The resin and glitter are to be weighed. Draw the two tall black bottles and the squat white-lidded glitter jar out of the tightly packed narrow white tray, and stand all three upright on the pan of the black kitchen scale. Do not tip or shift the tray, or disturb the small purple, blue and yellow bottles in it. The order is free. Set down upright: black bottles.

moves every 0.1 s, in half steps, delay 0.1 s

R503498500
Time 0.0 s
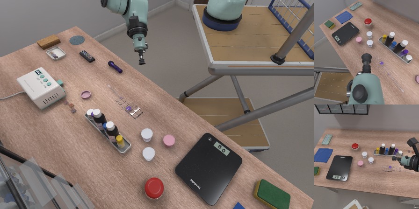C555 R492601363516557420403493476040e513485415

R498500491503500503500
R488506478507500507500
R484510471512500513500
R483510470519500518500
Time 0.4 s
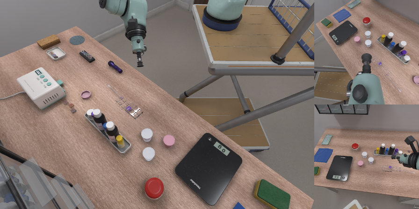C555 R490602360514561422403491476040e513486413

R484506471525502518500
R487506474526504520500
R487506477526504520500
R490506480526502520500
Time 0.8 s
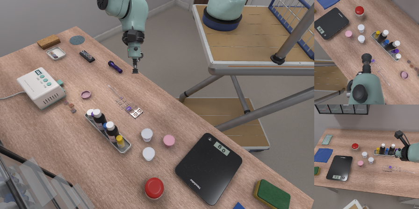C555 R486604353502577436405481474040e521484404

R490504480525502521500
R490504480522504521500
R488506478522502521500
R488508475522500521500
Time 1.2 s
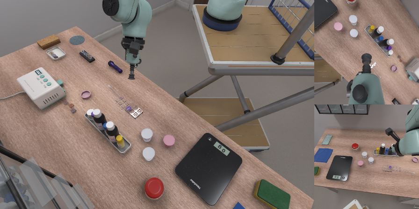C555 R483606348489586450409471471040e530484394

R486508472520500519500
R483508470519498518500
R476514457519496512500
R466522439522492504500
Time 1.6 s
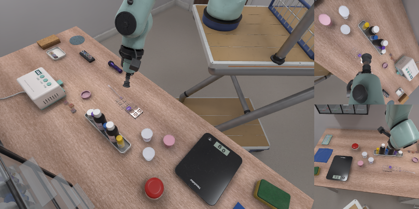C555 R479609340479590463413465465040e540490379

R462528432527492494500
R462530435532496487500
R464536440532496484500
R468546445532494482500
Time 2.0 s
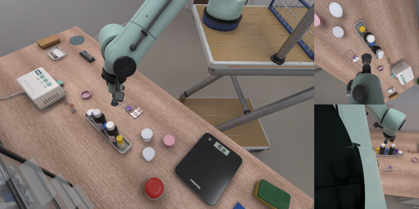C555 R471615327487597481413479455040e546506363

R476548462528494483500
R488542481520494487500
R496526493512496492500
R500508500504498496500
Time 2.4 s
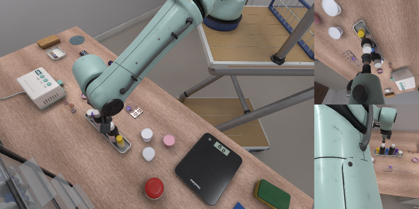C555 R466625320499600499414499449040e540528356

hold
hold
R501498501
hold
hold
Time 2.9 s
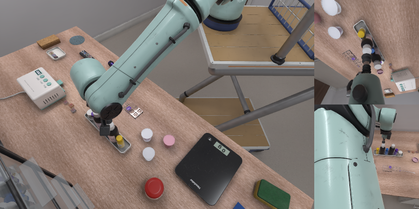C555 R466626320500600500414500449040e539530355

R503494503
hold
hold
R501500501
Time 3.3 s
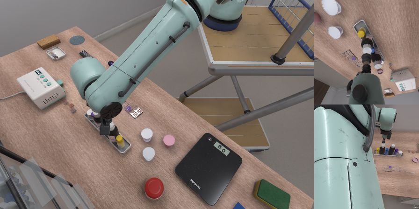C555 R466625320500600500414500449040e539530356

R501510501
R500522503500500500460
R500524503
R501522501
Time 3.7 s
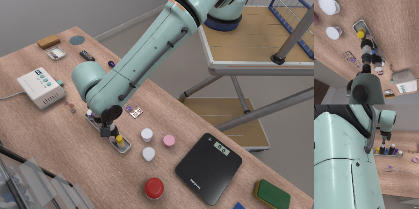C555 R466629320500600501414501449040e538532355

R503516503
R503510503
hold
hold
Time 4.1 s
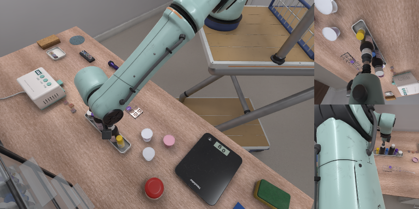C555 R466632320500600500414500449000e537534355

R503484500
R503468500
R500452500e511474503
R500438500e513466505
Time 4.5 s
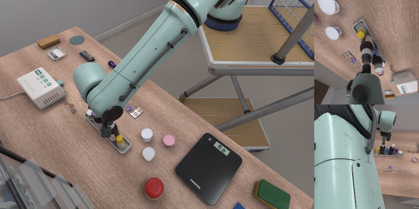C555 R466628320500600500414500449000e538532355

R500420500e514454509
R506412500e518448511
R531416493
R560430483
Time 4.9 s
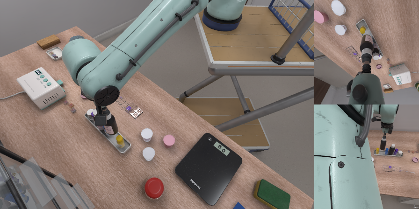C555 R467611320500600500414500449000e541523357

R583456475
R595482473500500500500
R599498472
R600502470
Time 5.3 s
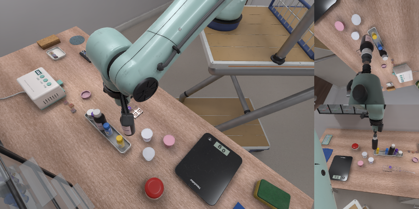C555 R486604314500600500414500449000e555512357

R600504470
R600504470e572494493
R602504472
R602504469
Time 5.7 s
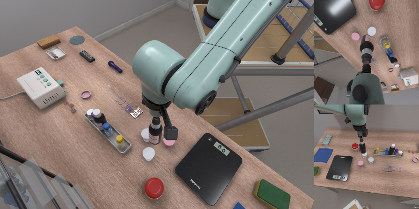C555 R511605307500600500414500449000e575509355

R600504470
R600504470
R600504470
R600504470
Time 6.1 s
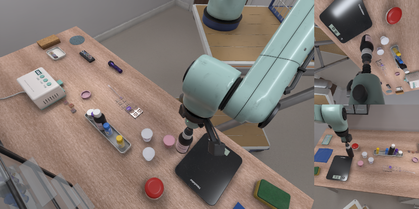C555 R530606301500600500414500449000e585508356

R602506472
R599510472e564514504
R593524471
R585538474
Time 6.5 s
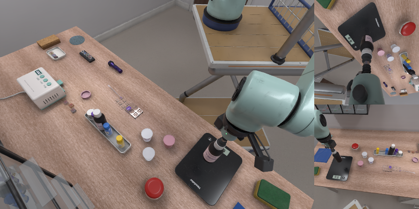C555 R552609294500600500414500449000e599510357

R560552483
R537560490
R516556496
R507544499
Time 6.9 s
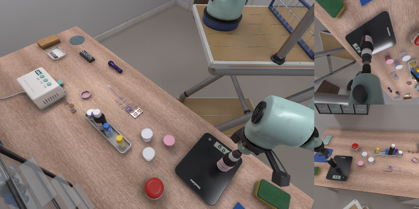C555 R564621291500600500414500449000e606518354

R501530501
R500520503
R500512500
R500510500
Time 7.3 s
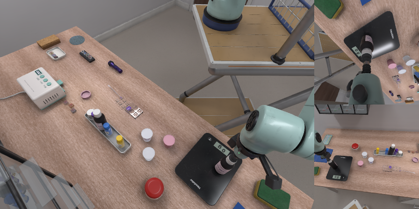C555 R564628290500600500414500449000e606523352

hold
hold
hold
hold
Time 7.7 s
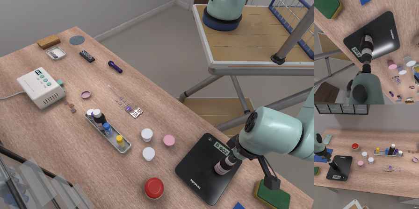C555 R564629290500600500414500449000e605524352

R501500501500500500530
hold
hold
hold
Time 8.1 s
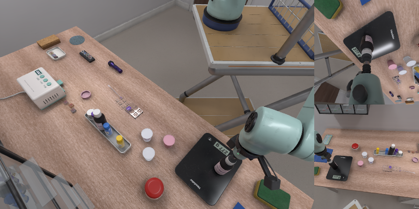C555 R564629290500600500414500449040e605524352

hold
hold
hold
hold
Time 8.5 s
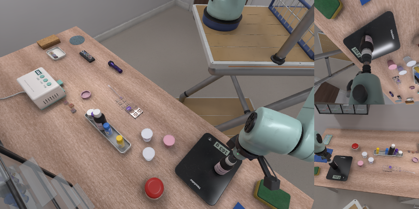C555 R564629290500600500414500449040e605524352

R500478503
R491460505499500501500
R461454517494502503500
R429458530488502505500
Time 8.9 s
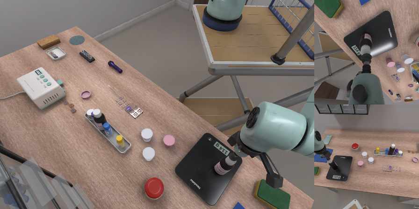C555 R562624291500600499414499449040e605521353

R411470536483502508500e470458511
R405480538478502512500
R402488541475504515500
R402492541477502516500
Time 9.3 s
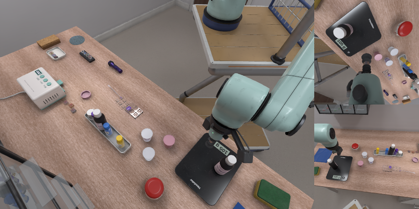C555 R539618300491598482413484453040e595509356

R401496540481500515500
R402498538487500512500
R402498538493500510500
R403498540498500507500
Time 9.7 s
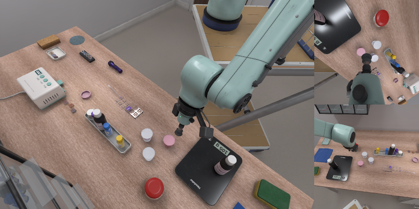C555 R520618307483595473415472455040e583505358

R402498541500500506500
R401498540501500507500
R402498538504500504500
R403498540506500500500
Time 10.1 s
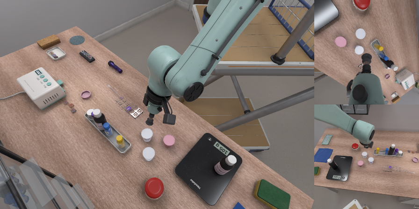C555 R495618316478594474417468454040e563505359

R402498541510498493500
R402500538516498488500
R402502538523498484500
R403506540526500478500
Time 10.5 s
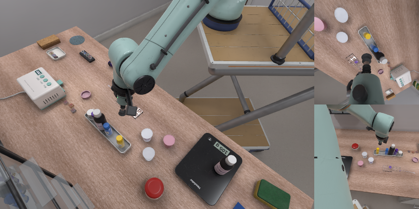C555 R475618324485597483416478451040e551509360

R406510540524500478500
R414516536518500484500e420572508
R438522527510500491500
R464526517504500496500
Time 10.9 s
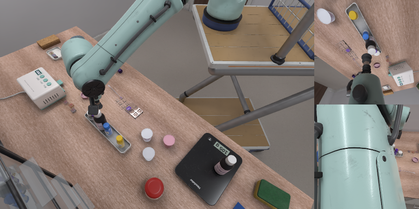C555 R455622332499600499414499449040e533524360

R486514508
R499502501
R503498500
hold
R501500501
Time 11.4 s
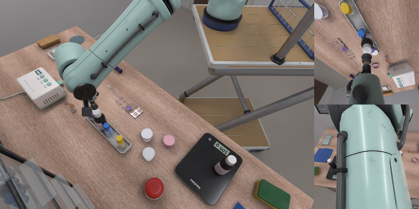C555 R452625333500600500414500449040e528530361

R501512501
R500524500500500500460
R500526500
R500522500
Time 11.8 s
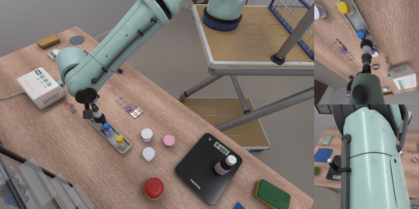C555 R452630333500600500414500449000e527533361

R501516501
R501510501
hold
hold
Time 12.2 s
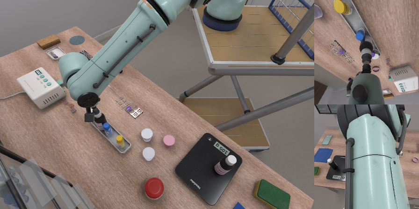C555 R451632333500600500414500449000e526535361

R501488501
R501470501
R503450500
R503436500
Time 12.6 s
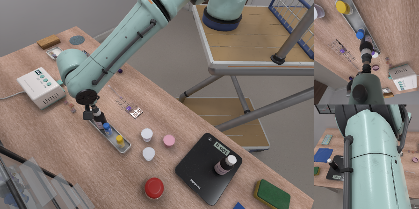C555 R452627333500600500414500449000e527531361

R503420500
R507410499
R533416491
R562430484
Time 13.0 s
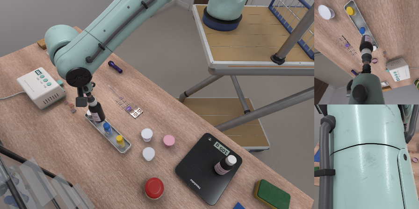C555 R455609332500600500414500449000e532519363

R585458474e571452486
R596484472e576466482
R602498469
R603502470
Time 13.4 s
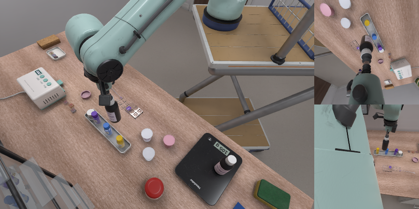C555 R472604327500600500414500449000e544511361

R603504470
R602502469
R600504470
R602504472
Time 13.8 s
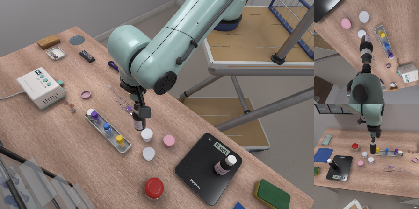C555 R497605319500600500414500449000e564505359

R603504470
R602502469e572496496
R600502470
R602504472
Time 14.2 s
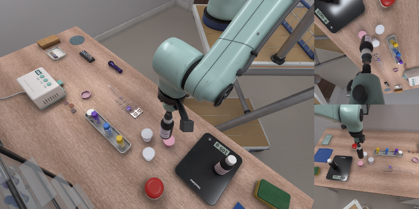C555 R517607313500600500414500449000e576504358

R602506472
R600508470
R598520470
R587536474
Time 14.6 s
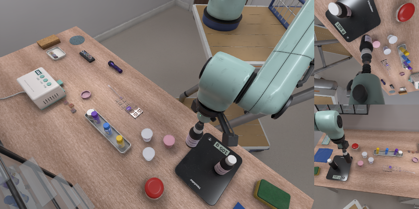C555 R539609306500600500414500449000e591504359

R564552481
R540558490
R520554495
R507544499
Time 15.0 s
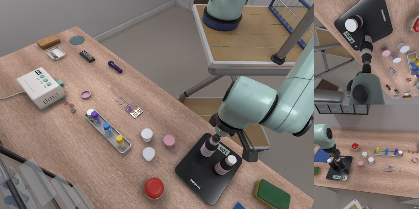C555 R551621303500600500414500449000e598511356

R501532501e502526487
R501522501
R501514501
R500508500
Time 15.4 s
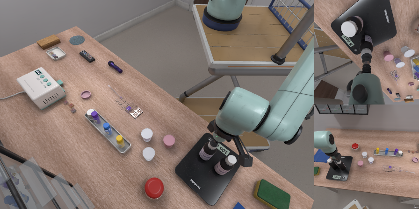C555 R552628302500600500414500449000e599517353

hold
R501500501
hold
hold
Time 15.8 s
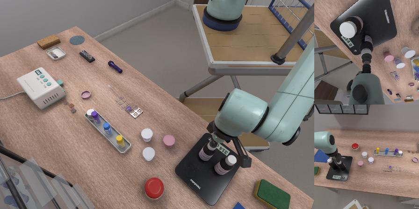C555 R552629302500600500414500449000e599517353

R501500501500500500530
hold
hold
hold
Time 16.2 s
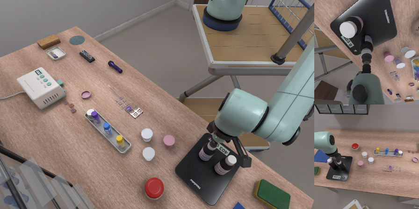C555 R552629302500600500414500449040e599517353

hold
hold
hold
hold
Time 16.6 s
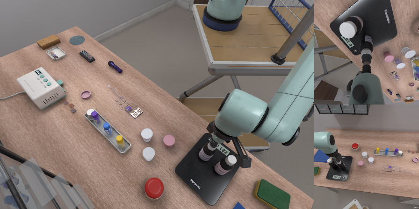C555 R552629302500600500414500449040e599517353

R500480503
R491462505499500501500
R464460517494500503500
R434466528491502505500
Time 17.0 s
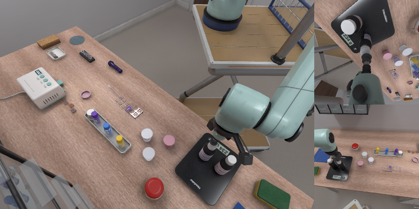C555 R550624303499600499414499449040e599515354

R415478535487504509500
R408492536480504513500
R406500537478502517500
R408504539481502518500
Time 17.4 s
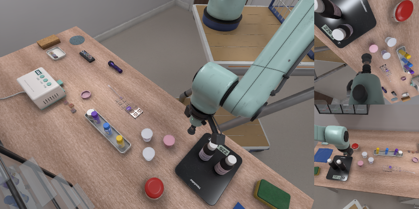C555 R530621310491599487413486452040e589507356

R406506540482502516500
R406508540488500514500
R406508537494500511500
R406510537497500508500
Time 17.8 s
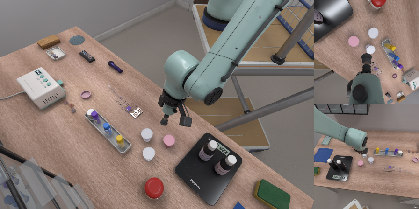C555 R509623318480595476416471455040e573504358

R406510537
R408508539500498506500
R408508539
R408510539501500504500
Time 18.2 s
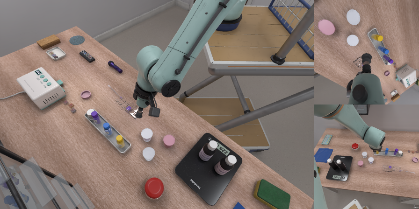C555 R486626327476594476417467454040e551506361

R406510537503500503500
R408510536506498497500
R408512539510498491500
R408514539516498485500
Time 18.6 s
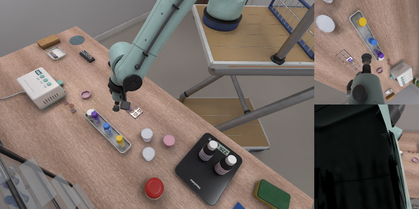C555 R467628334477595479417470452040e540511363

R409520537521498478500e438578500
R412526535524500476500e430592504
R419536533521502478500e426594517
R429544530515500484500e430592524
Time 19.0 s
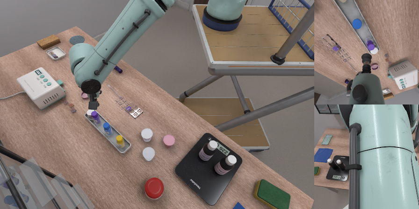C555 R447634342494600495414492449040e525527364

R455544519507500490500e452574519
R480536510
R494518503
hold
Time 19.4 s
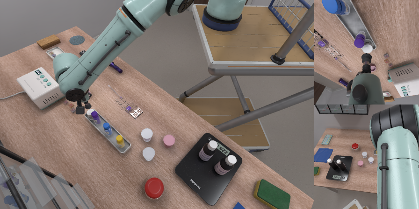C555 R438643345500600500414500449040e514543368

R501498501
hold
R503500500
R501514499
R499528499500500500460
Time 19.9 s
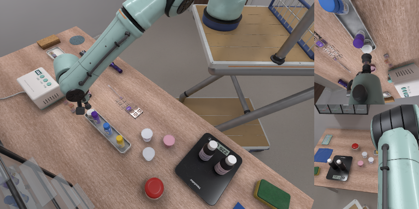C555 R438644345500600500414500449040e513545368

R499534501
R501532501
R501524501
R501514501
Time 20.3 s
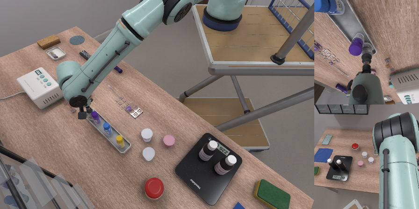C555 R438652345500600500414500449000e512551368

hold
hold
R501486501
R501470501
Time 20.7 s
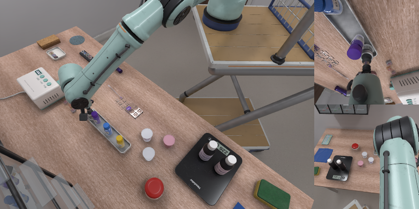C555 R438653345500600500414500449000e512552368

R501452501
R503440500
R501424499
R506412497
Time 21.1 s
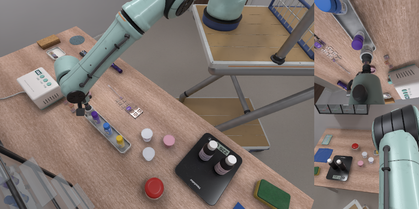C555 R438644345500600500414499449000e513544368

R528416486
R554430473
R574456462e562450470
R585480454e567466466
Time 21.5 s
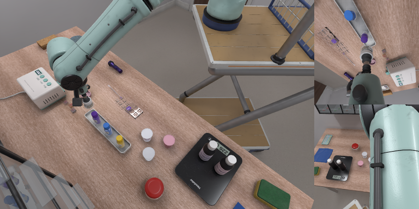C555 R443626342500600500414499449000e520530367

R590496450e566476469
R593502450e565482470
R593502450e565484473
R593504450e565488476
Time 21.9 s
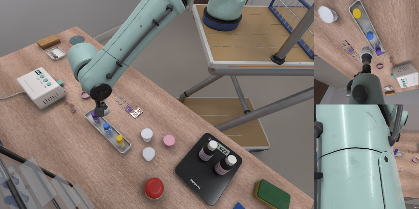C555 R465625330500600500414500449000e539523358

R593504450e565490476
R593502450e565492479
R593502450e564494481
R591504451e563498483
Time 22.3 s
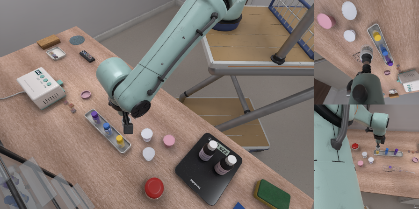C555 R483626320500600500414500449000e550521354

R591504451e563502483
R591504451
R591504451
R590504450
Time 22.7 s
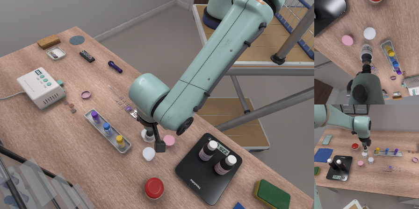C555 R503627308500600500414500449000e564521351

R591502449
R593502450
R591506451
R591510451
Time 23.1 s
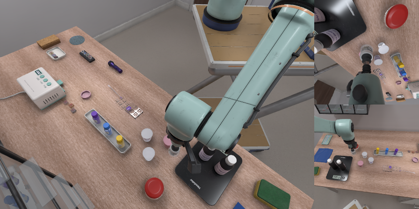C555 R523628297500600500414500449000e577523349

R585522454
R577538459
R555552471
R533560483
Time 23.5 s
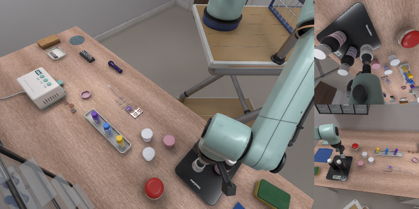C555 R543635286500600500414500449000e589532346

R513554493
R504544499
R501532501
R501522501
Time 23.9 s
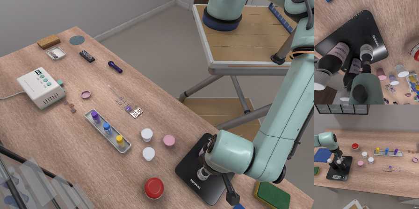C555 R546646284500600500414500449000e588540345

R501514501
R501510501
hold
hold
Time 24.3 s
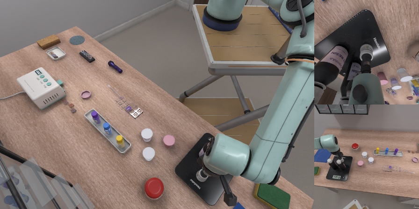C555 R547649284500600500414500449000e588542344

R499500501500500500530
hold
R501500501
hold
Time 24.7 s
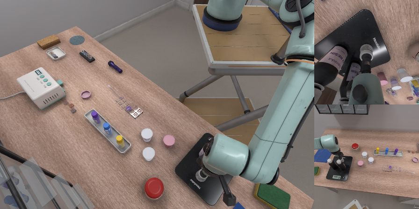C555 R546649284500600500414500449040e588542344

R501494501e506502500
R501480501e507490502
R501460501e507472505
R500432503e507452510
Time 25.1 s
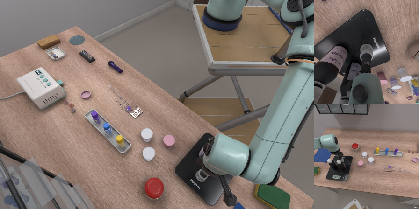C555 R546648284500600500414500449040e589541344

R501410501497500500500e511434515
R501402501489500502500
R499404501480500505500
R484412506476502509500
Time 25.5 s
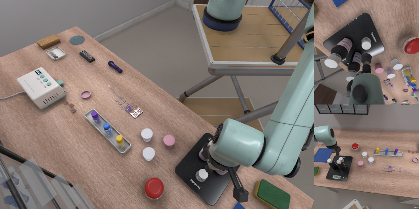C555 R546628284499600494414496449040e592522350

R466426510474502510500
R449442512473502512500
R436454516474502513500
R443468515481500509500
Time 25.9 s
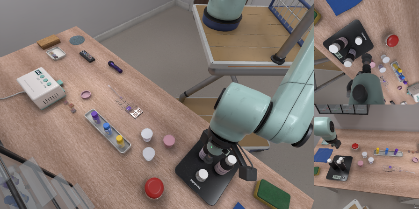C555 R539614286492597476414481452040e591511355

R457478512488500505500
R479488506
R494496503
hold
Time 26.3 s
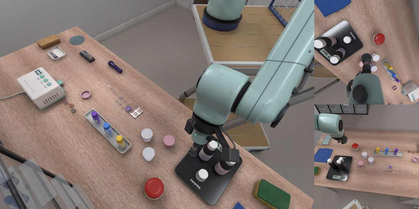C555 R529610288488594467415473455040e585505357

hold
hold
hold
hold
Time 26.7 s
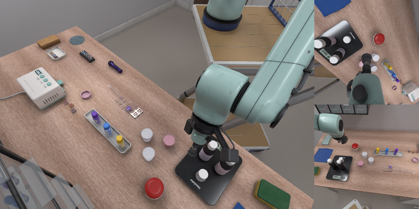C555 R529610288488594467415473455040e585506357

hold
hold
hold
hold
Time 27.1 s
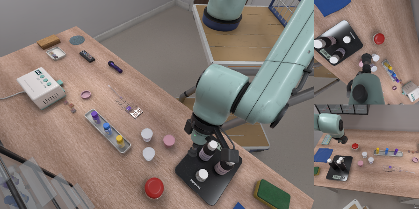C555 R529610288488594467415473455040e585506357

done
